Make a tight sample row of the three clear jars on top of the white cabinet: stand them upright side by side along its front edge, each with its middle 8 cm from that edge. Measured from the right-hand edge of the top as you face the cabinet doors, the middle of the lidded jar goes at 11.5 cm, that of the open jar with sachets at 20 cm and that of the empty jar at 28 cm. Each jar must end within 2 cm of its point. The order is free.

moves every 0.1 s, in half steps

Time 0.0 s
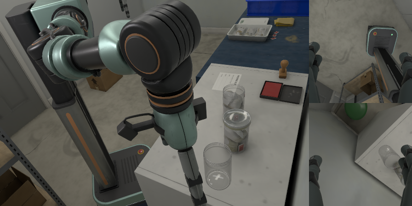C537 R497587313500600500475500597126t500425646i512574647m488574647e439548364 L440595591500600500525500403126t500575645i512426647m488426647e369524624

R496498501 L496498501
R496494501 L496496501
R496484501e500486500 L498486501e500488500
R496470501e500474500 L498472501e501474502
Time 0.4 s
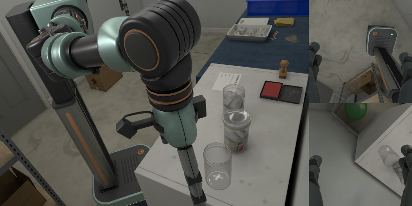C537 R497585313500600500475500597126t500425646i512574647m488574647e439547364 L440593591500600500525500403126t500575645i512426647m488426647e368522624

R498456501e500460500 L496460501e501460502
R498448501e501446502 L496450501e499448496
R496440501e501436504 L496442501e496436489
R496444501e501444504 L498446501e497442491
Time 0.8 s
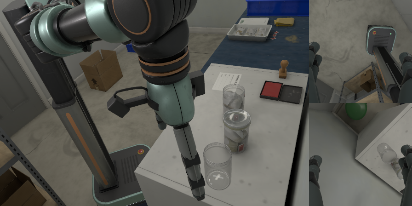C537 R497574313500600500475500597126t500425646i512574647m488574647e439537364 L440583591500600500525500403126t500575645i512426647m488426647e368512623

R496452501e500454500 L499452503e499452498
R498456501e500458500 L498458501e501460504
R499452503e500454500 L496456501e500456500
R496452501e500456500 L496456501e499456498
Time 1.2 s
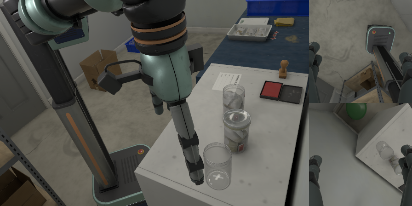C537 R497565313500600500475500597126t500425646i512574647m488574647e440527364 L440573591500600500525500403126t500575645i512426647m488426647e368502623

R496454501e500458500 L497454503e500456500
R496454501e500458500 L496456501e501458502
R496454501e500456500 L496456501e500456500
R496452501e500456500 L496456501e500456500
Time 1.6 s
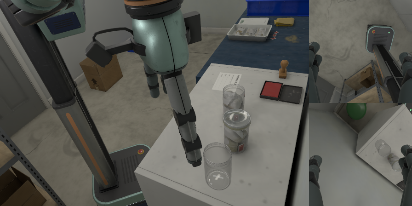C537 R497557313500600500475500597126t500425646i512574647m488574647e439517364 L440565591500600500525500403126t500575645i512426647m488426647e368493623

R496456501e500460500 L496458501e501460502
R496462501e499468498 L496464501e503468508
R496474501e499484496 L496476501e504482511
hold
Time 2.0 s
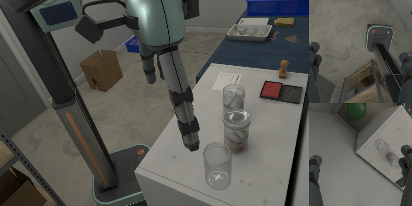C537 R497549313500600500475500597126t500425646i512574647m488574647e439511364 L440558591500600500525500403126t500575645i512426647m488426647e369486624

L498496501
hold
hold
hold
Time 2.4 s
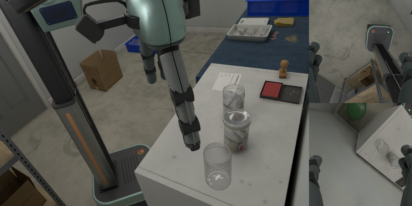C537 R497550313500600500475500597126t500425646i512574647m488574647e439511364 L440558591500600500525500403126t500575645i512426647m488426647e369485624

R500504506504504499500t500504500i500496500m500496500
R505512513509510497500t500512500i500488500m500488500
R509522520517516494500
R513526523522522490500t500510499i500490499m500490499
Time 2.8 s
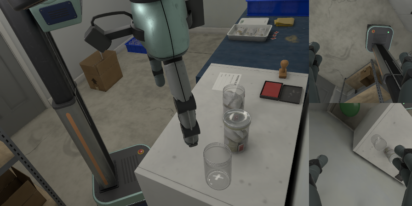C537 R499553315502600507482494598111t500435646i512563647m488563647e440510364 L440558591500600500525500403126t500575645i512426647m488426647e369485624

R515530524524526489500t500500501i500499500m500499500
R516532526526526491500t500509502i500492501m500492501
R516532526527526492500t500500499i500498500m500498500
R518530526526526491500t500501499
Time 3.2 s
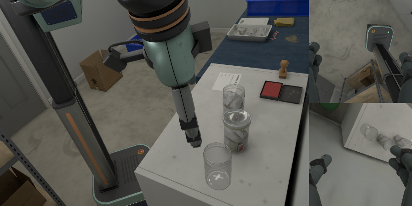C537 R503561321513596525501474597098t500441646i512557647m488557647e442513364 L440558591500600500525500403126t500575645i512426647m488426647e369485624

R520530527528526490500t500501500i500498500m500498500e510512505
R523530528528526490500t500513501i500489501m500489501e510512503
R522530526527526492500t500503500i500498500m500498500e507516502
R522532526529526492500t500497499i500504499m500504499e504522501
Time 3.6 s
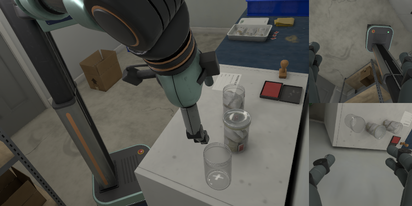C537 R509567327525588540517455588088t500446647i512552647m488552647e443516364 L440558591500600500525500403126t500575645i512426647m488426647e369485624

R520532525529524492500e502522499
R520532525529524492500e499524498
R520532525529524492500e497528497
R520534525531524491500e492530496
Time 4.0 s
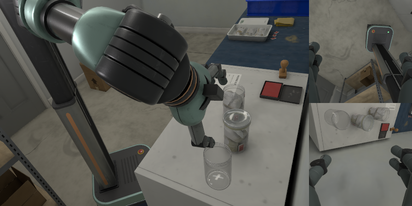C537 R514575332538577552528437572098t500441646i512557646m488557646e443521364 L440558591500600500525500403126t500575645i512426647m488426647e369485624

R519532523531524491500
R519532523531524491500
R519528523529524492500e492524496
R519528523529524492500e493508498
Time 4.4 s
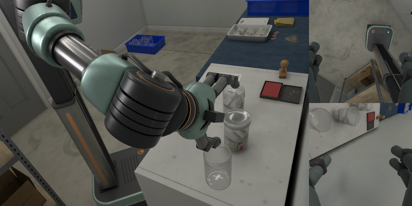C537 R519581337552562559535421551099t500441646i512557646m488557646e441528363 L440558591500600500525500403126t500575645i512426647m488426647e369485624

R516528522530524494500e493498498
R516526520529524492500e491504499
R516524522529524492500e495504498
R516524522530526494500e493504498
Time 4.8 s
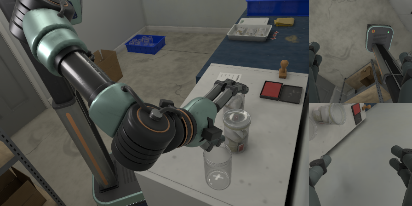C537 R523587341565546560538411527099t500441646i512557646m488557646e440529363 L440558591500600500525500403126t500575645i512426647m488426647e369485624

R516524522530526494500e493504498
R517522524530526494500e495504498
R517520524528526494500e497504499
R516520526528526494500e495504498
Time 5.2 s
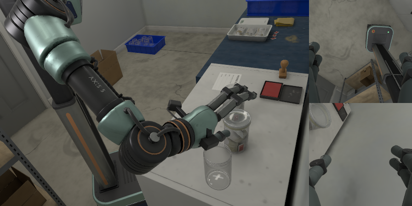C537 R528592346578531555537407501099t500441646i512557646m488557646e439529363 L440557591500600500525500403126t500575645i512426647m488426647e369485624

R514520527528526494500e495504498
R513520529528526494500e493506498
R512520528528528494500e491506499
R510520528528528494500e486510497
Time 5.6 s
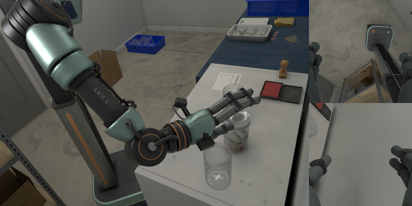C537 R531597351588518544531408475099t500441646i512557646m488557646e437530362 L440558591500600500525500403126t500575645i512426647m488426647e369485624

R508518529526528495500
R508516529526528495500
R505514530526528495500
R503512531526528495500
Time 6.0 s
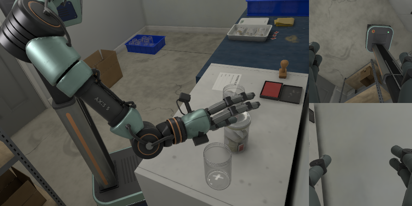C537 R534600357596507527520414453099t500441646i512557646m488557646e433533362 L440558591500600500525500403126t500575645i512426647m488426647e369485624

R501514532525530498500
R501512532525530498500
R498510530525528498500 L496500501
R496508531525530498500
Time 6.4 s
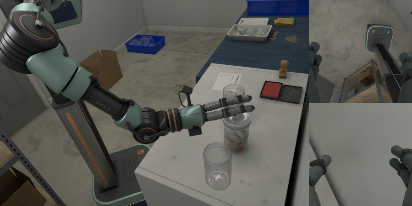C537 R534603363600502507506424435099t500441646i512557646m488557646e427539362 L440558591500600500525500403126t500575645i512426647m488426647e369485624

R496508531525530498500
R497508533525530498500
R496506531525528499500
R494506532526528501500
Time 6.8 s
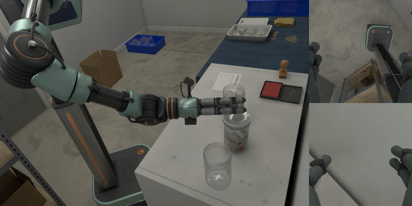C537 R534605369599502486490437423099t500441646i512557646m488557646e420548363 L440558591500600500525500403126t500575645i512426647m488426647e369485624

R497506533526528501500
R497508533526528501500
R499508532528526501500
R499508532529526502500
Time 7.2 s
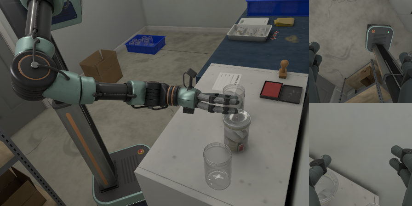C537 R534607374595507469476451416099t500441646i512557646m488557646e415561369 L440558591500600500525500403126t500575645i512426647m488426647e369485624

R500510530527526505500
R502512529527526505500
R502514529529524504500
R502514529529524504500
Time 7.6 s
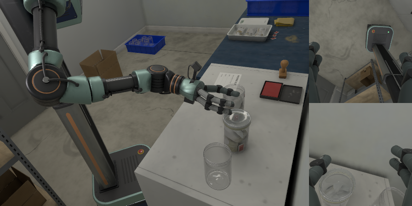C537 R534611381586519453460470414099t500441646i512557646m488557646e414575378 L440558591500600500525500403126t500575645i512426647m488426647e369485624

R501518527530526506500
R503518526528526507500
R502520525528526507500
R500520523526526508500
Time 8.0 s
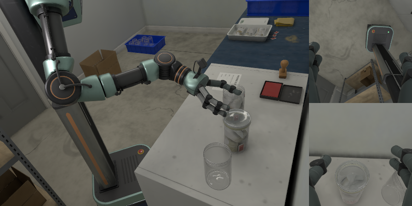C537 R535615386575534443444485418099t500441646i512557646m488557646e417586390 L440558591500600500525500403126t500575645i512426647m488426647e369485624

R497520522526526508500
R497520522526528508500
R497518520524528508500
R495518521522528507500
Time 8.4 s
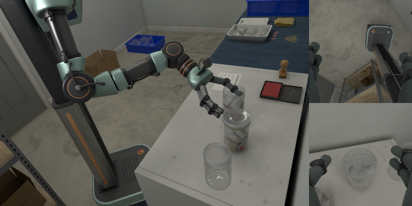C537 R535619390562547438431495427099t500441646i512557646m488557646e423593401 L440558591500600500525500403126t500575645i512426647m488426647e369485624

R494514519519524506500
R494512519517520507500
R495508515513516506500
R495504510508512504500
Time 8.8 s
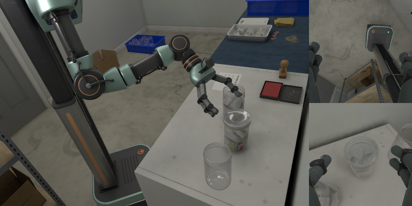C537 R534623395549558435421500439099t500441646i512557646m488557646e429596408 L440558591500600500525500403126t500575645i512426647m488426647e369486624

R496500506
hold
hold
R499498498502500499500
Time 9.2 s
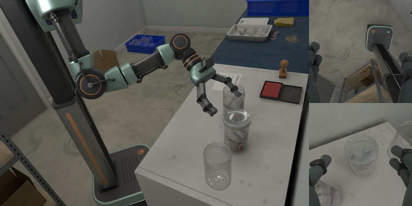C537 R533623395548558435420500440099t500441646i512557646m488557646e429596410 L440558591500600500525500403126t500575645i512426647m488426647e369486624

hold
R499498498500500500500
R497502499
R500512494
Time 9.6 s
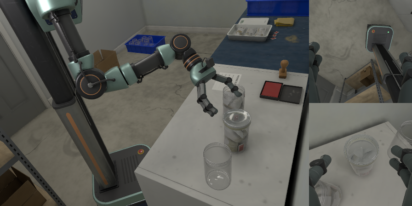C537 R534623395548558435420500440099t500441646i512557646m488557646e429596410 L440558591500600500525500403126t500575645i512426647m488426647e369486624

R504526488
R510544480
R515556476
R516562473
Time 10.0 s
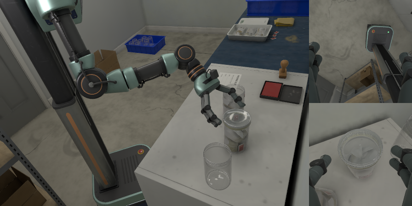C537 R536633391548558435420500440099t500441646i512557646m488557646e430596410 L440558591500600500525500403126t500575645i512426647m488426647e369486624

R515560476t500504500i500497500m500497500
R512550481t500505500
R509540484t500503500i500496500m500496500
R506528487t500503500i500495500m500495500
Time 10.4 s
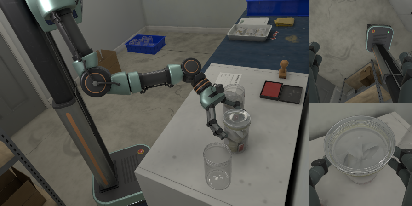C537 R539644387548558435420500440091t500445646i512554646m488554646e433596412 L440558591500600500525500403126t500575645i512426647m488426647e369486624

R503518490
R501508496t500502500
Rt500499500i500498500m500498500
Rt500504500i500495500m500495500
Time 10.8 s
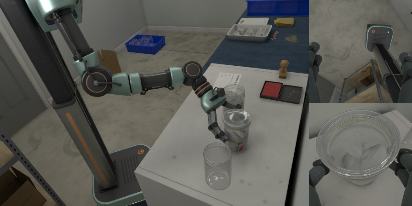C537 R540646386548558435420500440086t500447646i512550646m488550646e434596413 L440558591500600500525500403126t500575645i512426647m488426647e369486624

hold
Ri500494500m500494500
Rt500503499i500494500m500494500
Ri500495500m500495500
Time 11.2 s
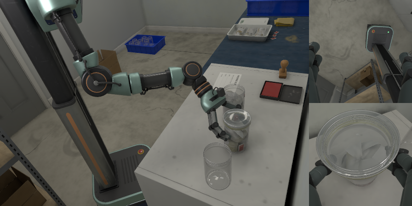C537 R540645386548558435420500440075t500452645i512544646m488544646e434596413 L440558591500600500525500403126t500575645i512426647m488426647e369486624

Rt500503500i500495500m500495500
Rt500499500i500495500m500499500
Rt500503500i500497500m500497500
Rt500509500i500495500m500495500
Rt500513500i500493500m500492500
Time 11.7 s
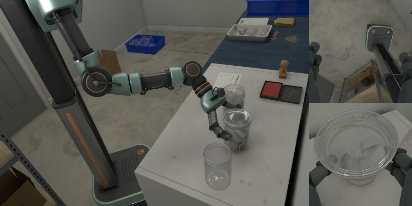C537 R540645386548558435420500440071t500453645i512541646m488541646e434596413 L440558591500600500525500403126t500575645i512426647m488426647e369486624

R497492499
R497486499t500513499i500490499m500490499
R499478498t500512499m500489499
R497472499
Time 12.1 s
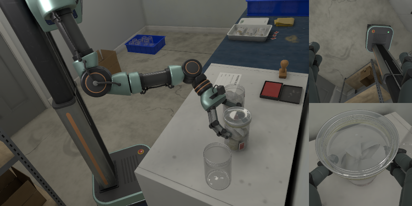C537 R540642386548558435420500440070t500454645i512541646m488541647e434596412 L440558591500600500525500403126t500575645i512426647m488426647e369486624

R498472501
R498478501
R497486499
hold
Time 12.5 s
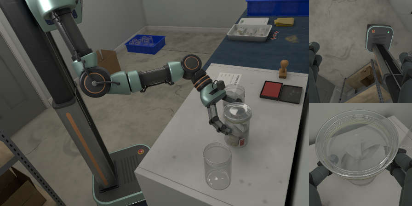C537 R540639386548559435420500440070t500454645i512541646m488541647e433595410 L440558591500600500525500403126t500575645i512426647m488426647e369486624

R497498499
hold
hold
hold
R497496499
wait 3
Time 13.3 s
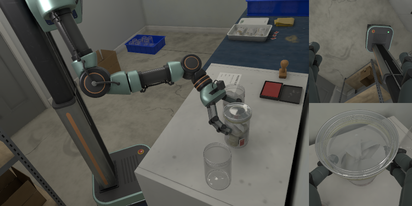C537 R540639386548559435420500440070t500454645i512541646m488541647e433595410 L440558591500600500525500403126t500575645i512426647m488426647e369486624

R478498499
R457498498
R433498497500498500500
R413498495
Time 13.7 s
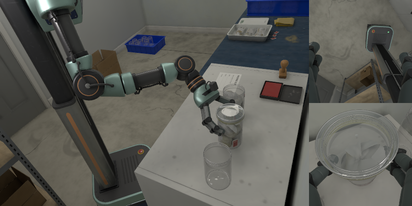C537 R534639386548558435420500440070t500454645i512541646m488541647e426595406 L440558591500600500525500403126t500575645i512426647m488426647e369486624

R398500494500498500500
R394500496500498500500
R392500496500498500500
R390500497
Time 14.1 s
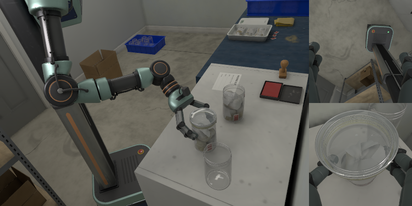C537 R510639385550559436421500438070t500454645i512541646m488541647e408590396 L440558591500600500525500403126t500575645i512426647m488426647e369486624

R393502498
R397504497500500500500
R407510495
R424512495
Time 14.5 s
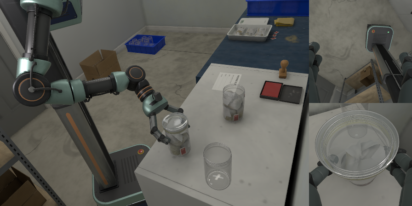C537 R489640385550559437421500438070t500454645i512541646m488541647e393581388 L440558591500600500525500403126t500575645i512426647m488426647e369485624

R444518497
R465520498500498500500
R482520498
R494516500t500509500i500493500m500492500
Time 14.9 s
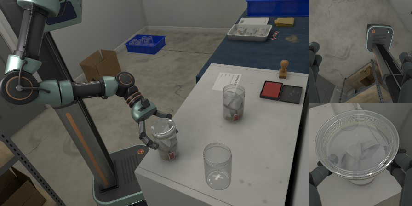C537 R481644385551559437422500437070t500454645i512541646m488541647e386578389 L440558591500600500525500403126t500575645i512426647m488426647e369485624

R498508501t500503500i500497500m500497500
Rt500499500i500501500m500501500
Rt500498500i500502500m500502500
Rt500497500i500503500m500503500
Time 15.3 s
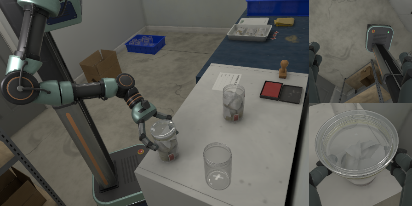C537 R481645385551559437422500437074t500452645i512543647m488543647e385579390 L440558591500600500525500403126t500575645i512426647m488426647e369485624

Rt500496500i500504500m500504500
Rt500490500i500512500m500512500
Rt500493500
Rt500496500
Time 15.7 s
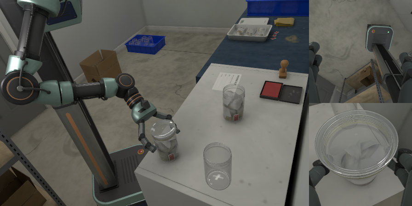C537 R481645385551559437422500437091t500444646i512552647m488552647e385579390 L440558591500600500525500403126t500575645i512426647m488426647e369485624

hold
hold
hold
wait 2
R491488510
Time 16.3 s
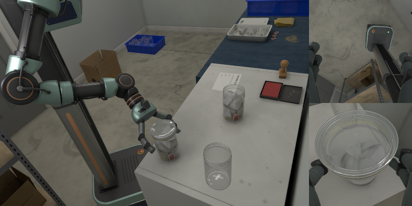C537 R481645385551559437422500437094t500443646i512555647m488555647e385579390 L440558591500600500525500403126t500575645i512426647m488426647e369485624

R482474521
R472460540498502501500
R468448554497504499500t500498500i500503500m500503500
R478440569497504497500
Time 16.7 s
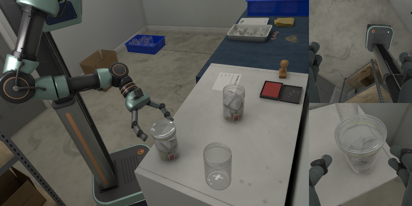C537 R476636394550558436421500439097t500442646i512556647m488556647e379580397 L440558591500600500525500403126t500575645i512426647m488426647e369485624

R495440576495502498500t500498500
R527454575496498499500
R559468570497492499500
R580482558500488500500
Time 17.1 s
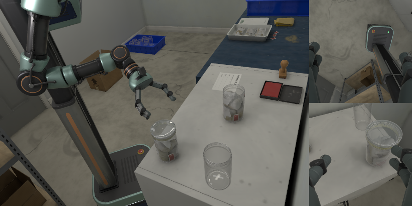C537 R483627410552556435423499437099t500441646i512558647m488557647e375590423 L439558592500600500525500403126t500575645i512426647m488426647e369485624

R592490548503484501500
R595492540503482503500
R596492538505480502500
R593492539506480504500
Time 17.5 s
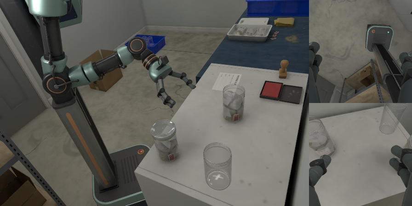C537 R501626418558558443430499429099t500441646i512558647m488558647e391599430 L440558591500600500525500403126t500575645i512426647m488426647e369485624

R589492540506480504500
R588490543506480504500
R584492540505482502500
R572494534505484502500
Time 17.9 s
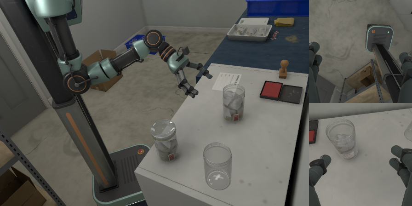C537 R520625427563562453440499420099t500441646i512558647m488558647e407603433 L440558592500600500525500403126t500575645i512426647m488426647e369486624

R558494526503486503500
R540494517503488503500
R527496511503492501500
R513498506
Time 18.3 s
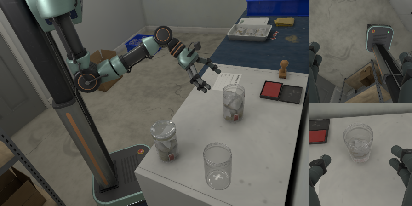C537 R530624431565564459447500415099t500441646i512558647m488558647e417603434 L440558592500600500525500403126t500575645i512426647m488426647e369486624

hold
hold
hold
R505510492
R516524486
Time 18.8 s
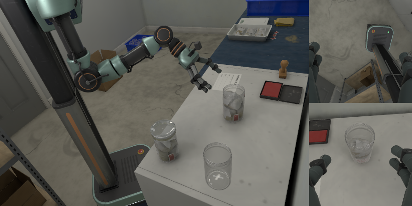C537 R531624432565564460447500415099t500441646i512558647m488558647e417603434 L440558592500600500525500403126t500575645i512426647m488426647e369486624

R530540478
R541552472
R544558469
R540554471t500504500i500496500m500496500
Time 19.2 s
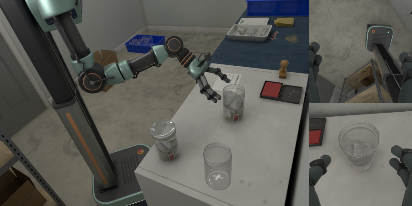C537 R539635427565564459447500415099t500441646i512558647m488558647e424602430 L440558592500600500525500403126t500575645i512426647m488426647e369486624

R534544475t500505500i500498500m500498500
R527536482i500497500m500498500
R517524488t500503500i500495500m500495500
R511516490
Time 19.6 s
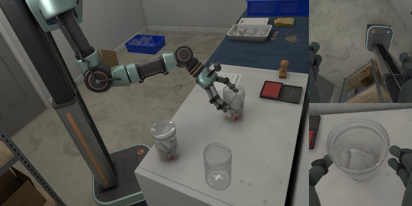C537 R545643423565564459447500415091t500446646i512554647m488554647e429601428 L440558591500600500525500403126t500575645i512426647m488426647e369486624

R504508494t500502500
Rt500499500m500499500
Rt500504500i500496500m500496500
Ri500495500m500495500
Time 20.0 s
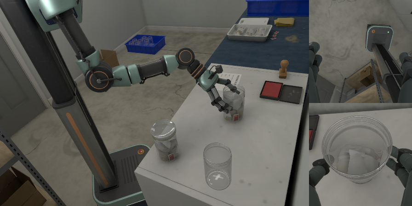C537 R546645422565564459447500415086t500447646i512550647m488550647e430601428 L440558591500600500525500403126t500575645i512426647m488426647e369486624

Rt500504500i500495500
Rt500503500i500495500m500495500
Rt500503500i500495500m500495500
Rt500503500i500495500m500495500
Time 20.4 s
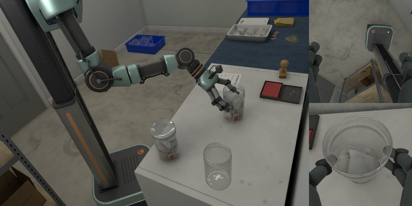C537 R546645422565564460447500415075t500452646i512544647m488544647e430601428 L440558592500600500525500403126t500575645i512426647m488426647e369486624

Rt500503500i500495500m500495500
Rt500498500i500500499m500495500
Rt500503500i500498500m500498500
Rt500508500i500495500m500496500
Rt500513499i500492499m500494499
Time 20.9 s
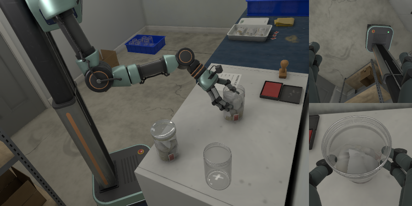C537 R546645422565564460447500415073t500452646i512542646m488541647e430601428 L440558591500600500525500403126t500575645i512426647m488426647e369486624

Ri500492499m500493499
R499492498t500513499i500490499m500491499
R499486498m500490499
R499476498
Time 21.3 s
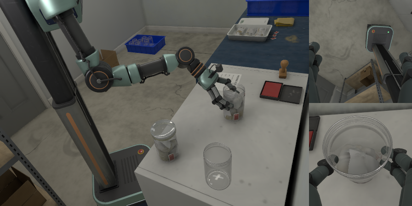C537 R546643422565564460447500415070t500454645i512541646m488541646e430601428 L440558591500600500525500403126t500575645i512426647m488426647e369486624

R497472499
R497474499
R497478499
R497486499
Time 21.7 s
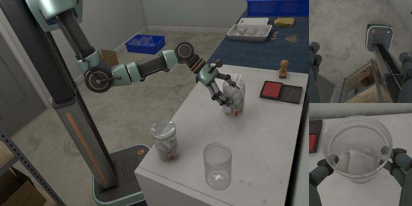C537 R546638422565564460447500415070t500454645i512541646m488541646e430601427 L440558591500600500525500403126t500575645i512426647m488426647e369486624

hold
hold
R485498493500506500500
R470498487500514500500
R451498482500524500500
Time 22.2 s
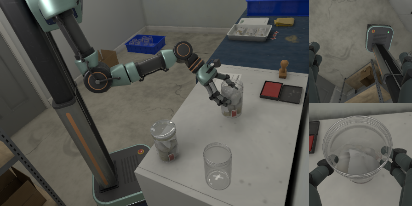C537 R543638421563564457443500418070t500454645i512541646m488541646e429601427 L440558591500600500525500403126t500575645i512426647m488426647e369486624

R437498478500532500500
R425500474500538500500
R422500473500540500500
R422500473500542500500
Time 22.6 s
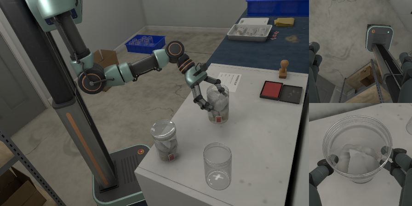C537 R529638416551564442425500434070t500454645i512541646m488541646e422602429 L440558591500600500525500403126t500575645i512426647m488426647e369486624

R422500473500542500500
R420500472500540500500
R422500473500540500500
R422502473500540500500
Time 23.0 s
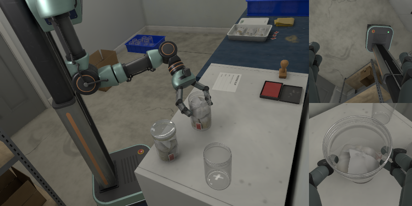C537 R512639410532564430409500458070t500454645i512541646m488541646e416603430 L440558592500600500525500403126t500575645i512426647m488426647e369486624

R425504474500540500500
R429508474498536501500
R439512479498532501500
R454516485500524500500
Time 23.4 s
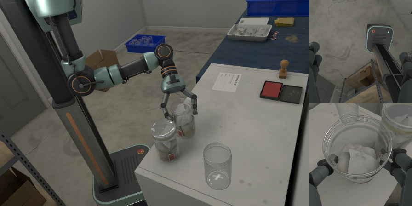C537 R497640405513564424401500483070t500454645i512541646m488541646e413602429 L440558592500600500525500403126t500575645i512426647m488426647e369486624

R469520490501516502500
R483520493501510502500
R492516496t500509500i500493500m500493500
R497508499t500503500i500497500m500498500
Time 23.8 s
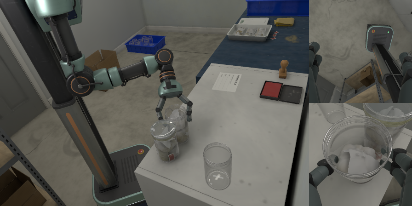C537 R493644404506564423400500492070t500454645i512541646m488541646e412602428 L440558592500600500525500403126t500575645i512426647m488426647e369485624

Rt500499500i500501500m500501500
Rt500498500i500502500m500502500
Rt500497500i500503500m500503500
Rt500496500i500504500m500504500
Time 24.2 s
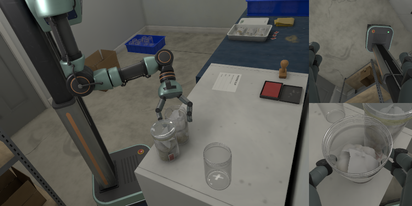C537 R493645404506564423400500492075t500451645i512544646m488543647e412602428 L440558592500600500525500403126t500575645i512426647m488426647e369485624

Rt500490500i500512500m500512500
Rt500493500
Rt500496500m500508500
hold
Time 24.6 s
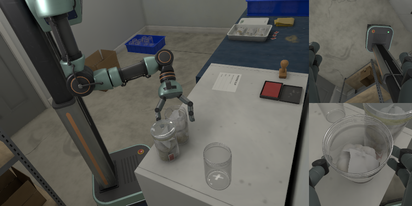C537 R493645404506564424400500492094t500443646i512555647m488554647e412602428 L440558592500600500525500403126t500575645i512426647m488426647e369485624

hold
hold
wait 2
R498484505
R497466516500498500500
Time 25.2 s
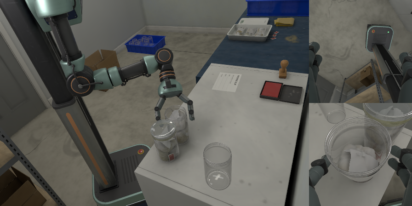C537 R493643405507564424400500491094t500443646i512555646m488555647e412602429 L440558591500600500525500403126t500575645i512426647m488426647e369485624

R493442528498496501500
R494426532497492503500t500498500i500503500m500503500
R503418509494484506500
R518420479490480508500t500498500
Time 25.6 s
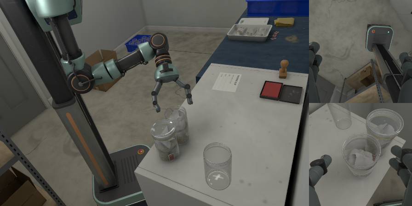C537 R493630410510563423401497485098t500442646i512557647m488557647e411603434 L440558592500600500525500403126t500575645i512426647m488426647e369485624

R541442447487486505500
R562472431489494500500
R576492422490504497500
R576502422496512495500
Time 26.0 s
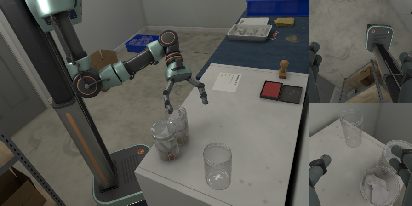C537 R504622397513557419402494480099t500441646i512558646m488558647e422601421 L440558591500600500525500403126t500575645i512426647m488426647e369486624

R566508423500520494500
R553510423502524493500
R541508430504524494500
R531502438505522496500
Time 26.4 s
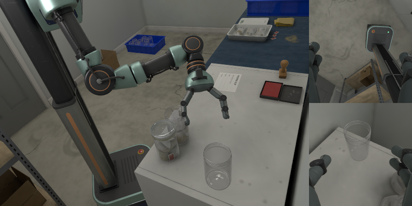C537 R517624380501557418400499498099t500441646i512558646m488558647e437595411 L440558591500600500525500403126t500575645i512426647m488426647e369486624

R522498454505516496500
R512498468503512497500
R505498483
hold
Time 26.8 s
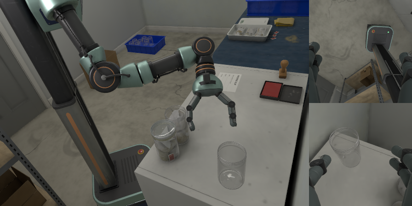C537 R520624374496559419400500506099t500441646i512558646m488558647e444591408 L440558591500600500525500403126t500575645i512426647m488426647e369486624

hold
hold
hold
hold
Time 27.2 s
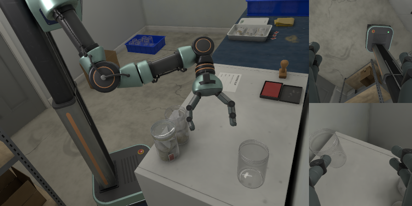C537 R520624374496558419400500505099t500441646i512558646m488558647e443591408 L440558591500600500525500403126t500575645i512426647m488426647e369486624

hold
R515502495502498499500
R534504488
R556506480504494499500
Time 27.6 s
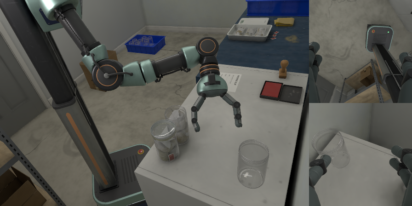C537 R523625373497559419400500504099t500441646i512558646m488558647e446590409 L440558591500600500525500403126t500575645i512426647m488426647e369486624

R571514472506492498500
R572530464506492498500
R564546454506494500500
R539558450506494500500
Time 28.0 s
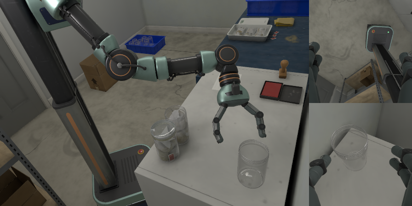C537 R539633364500563422400500500099t500441646i512558646m488558647e458585412 L440558591500600500525500403126t500575645i512426647m488426647e369486624

R518560449t500504500i500496500m500497500
R503554454502496499500i500497500m500499500
R498540465t500508501i500495501m500496501
R498526475502498499500t500503500i500495500m500496500
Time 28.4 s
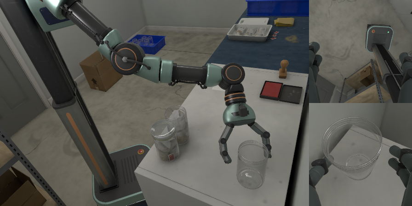C537 R540643356502564423400500498090t500447646i512554647m488555647e464581413 L440558591500600500525500403126t500575645i512426647m488426647e368486624

R499516485
Rt500500499m500497499
Rt500498500m500501500
Rt500503500i500496500m500497500
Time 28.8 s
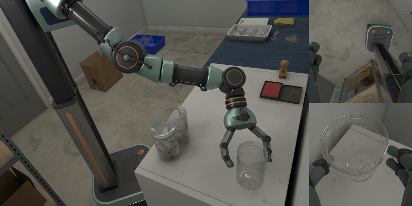C537 R541645354502564423400500497087t500447646i512551646m488552647e465580413 L440558591500600500525500403126t500575645i512426647m488426647e368486624

R496498499t500502500
Rt500505500i500495500m500496500
Rt500504500i500495500m500496500
Ri500495500m500495500
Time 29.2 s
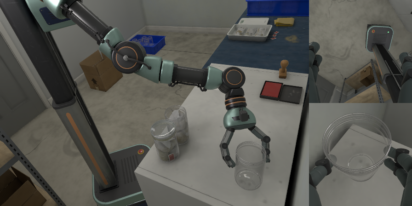C537 R540645354502564423400500497079t500451646i512546646m488548647e465580413 L440558591500600500525500403126t500575645i512426647m488426647e368486624

Rt500502500i500495500m500495500
Rt500503500i500495500m500495500
Rt500498500i500500501m500495500
Rm500495500
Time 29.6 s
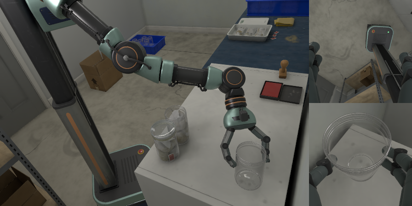C537 R540645354502564423400500497074t500451646i512543647m488542647e465580413 L440558591500600500525500403126t500575645i512426647m488426647e368486624

Rm500495500
Rm500495500
Ri500501499m500499500
Rt500507500i500498499m500498500
Rt500512500i500494499m500495499
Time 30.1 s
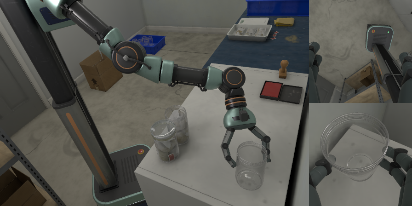C537 R540645354502564423400500497075t500449646i512544647m488539647e465580413 L440558591500600500525500403126t500575645i512426647m488426647e368486624

Rt500514500i500492500m500492499
Rm500490499
R498492501t500512499i500491499m500488498
R498486501
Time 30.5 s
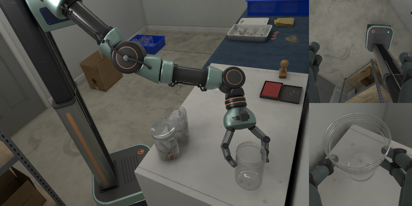C537 R540645354502564423400500497070t500454646i512542647m488540647e465580413 L440558591500600500525500403126t500575645i512426647m488426647e368486624

R497478499
R497472499m500489499
R497472499
R497476499
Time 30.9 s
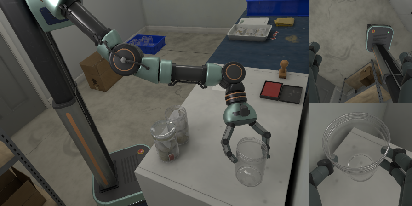C537 R540640355502564423400500497069t500453646i512541646m488539646e463581411 L440558591500600500525500403126t500575645i512426647m488426647e368486624

R497486499
hold
hold
R496498518500502500500
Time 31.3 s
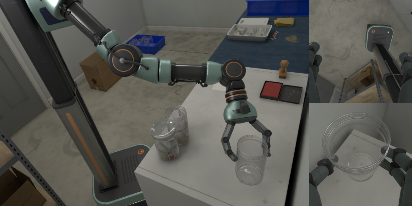C537 R540638354502564423400500497069t500453646i512541646m488539647e462581410 L440558591500600500525500403126t500575645i512426647m488426647e368486624

R491500539
R484500563500502500500
R479498582500504500500
R473498597
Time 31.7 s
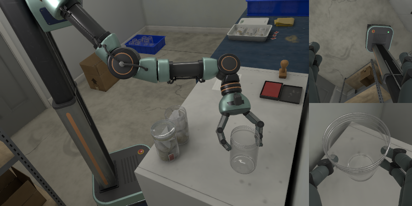C537 R538639367501564424400500499069t500453646i512541646m488539647e459585414 L440558591500600500525500403126t500575645i512426647m488426647e368486624

R468498601
R464498600
R464498600
R462498601
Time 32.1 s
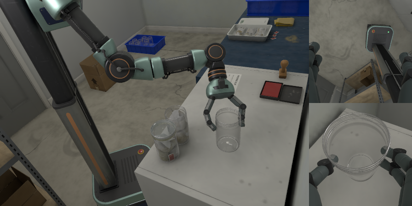C537 R533638385501564424400500499069t500453646i512541646m488539647e452592424 L440558591500600500525500403126t500575645i512426647m488426647e368486624

R459498600
R454500595
R448500593
R439504584
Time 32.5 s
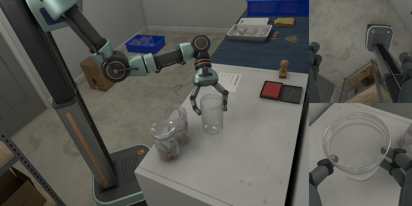C537 R522639409501564424400500500069t500453646i512541646m488539647e444598437 L440558591500600500525500403126t500575645i512426647m488426647e369486624

R432506571
R430510555
R435514538
R447518523
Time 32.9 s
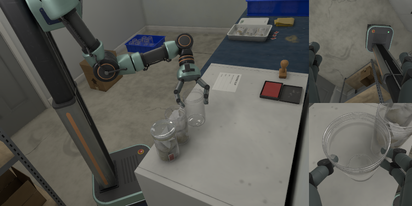C537 R509641422501564424400500500069t500453646i512541646m488539647e431601446 L440558592500600500525500403126t500575645i512426647m488426647e369486624

R464520513
R481520507
R492516501t500509500i500494500m500492500
Rt500503500i500498500m500497500
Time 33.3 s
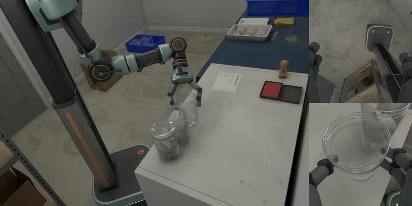C537 R504645424500564423400500500069t500453646i512541646m488539647e427602448 L440558592500600500525500403126t500575645i512426647m488426647e369486624

Rt500499500i500501500m500501500
Rt500498500i500502500m500502500
Rt500497500i500503500m500503500
Rt500496500i500504500m500504500
R499500498t500489500i500512500m500514500
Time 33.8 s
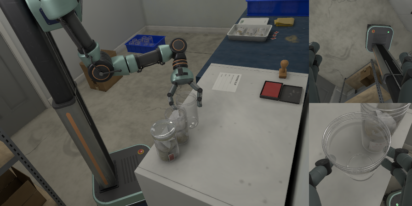C537 R504645424500564423400500500079t500448646i512545647m488544647e427602448 L440558592500600500525500403126t500575645i512426647m488426647e369486624

Rt500493500
Rt500497500
hold
hold
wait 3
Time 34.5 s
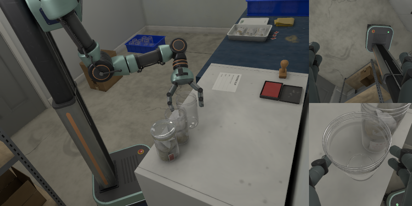C537 R504645424500564423400500500094t500444646i512555647m488555647e427602448 L440558592500600500525500403126t500575645i512426647m488426647e369486624

R497482499502498499500
R498464501506496500500
R499448503513490502500
R499442503520484501500
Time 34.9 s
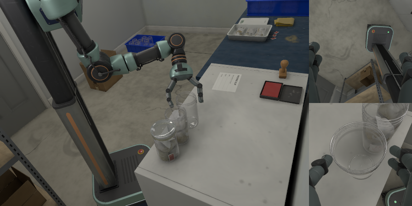C537 R504639424503568427400500496094t500444646i512555647m488555647e425602448 L440558592500600500525500403126t500575645i512426647m488426647e369486624

R497438497522476503500
R494436489518470504500
R490436478503470503500
R486436467489470500500
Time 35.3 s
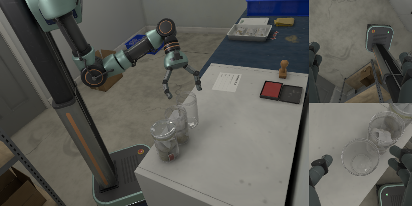C537 R503626423515576436403499477094t500444646i512555647m488555647e420603442 L440558592500600500525500403126t500575645i512426647m488426647e369486624

R487430464482478496500
R489422470482484496500
R499426492490486495500
R507444512499484498500
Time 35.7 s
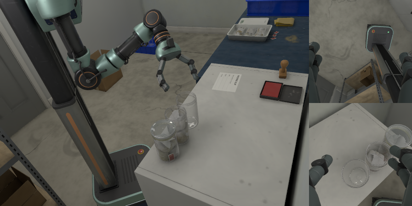C537 R502611418526568432407499463094t500444646i512555647m488555647e416603440 L440558591500600500525500403126t500575645i512426647m488426647e369485624

R508470523506482500500
R504490522507482502500
R500500517507486502500
R497502510504490501500
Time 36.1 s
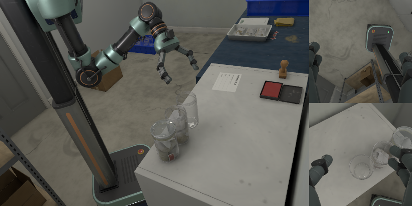C537 R503607423534571438412500452094t500444646i512555647m488555647e415603444 L440558592500600500525500403126t500575645i512426647m488426647e369485624

R499502503502494499500
hold
hold
hold
hold
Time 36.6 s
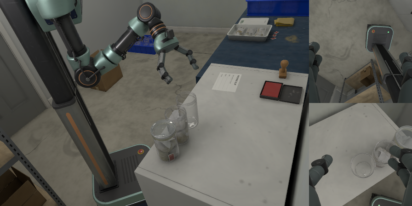C537 R504608424535572440414500449094t500444646i512555647m488555647e414603444 L440558592500600500525500403126t500575645i512426647m488426647e369485624

hold
hold
R497500497
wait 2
R499498496
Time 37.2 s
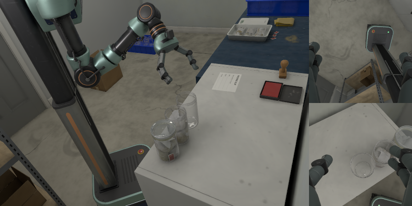C537 R503608424535572440414500450094t500444646i512555647m488555647e414603444 L440558592500600500525500403126t500575645i512426647m488426647e369486624

hold
hold
hold
hold
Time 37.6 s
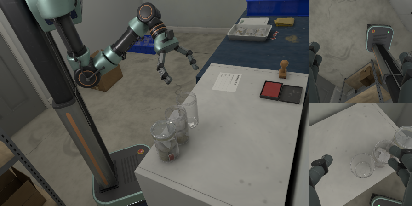C537 R504608423535572440414500450094t500444646i512555647m488555647e414603443 L440558592500600500525500403126t500575645i512426647m488426647e369486624

hold
hold
hold
hold
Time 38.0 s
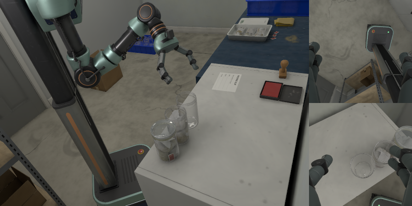C537 R504608423535572440414500450094t500444646i512555647m488555647e414603443 L440558592500600500525500403126t500575645i512426647m488426647e369485624

done
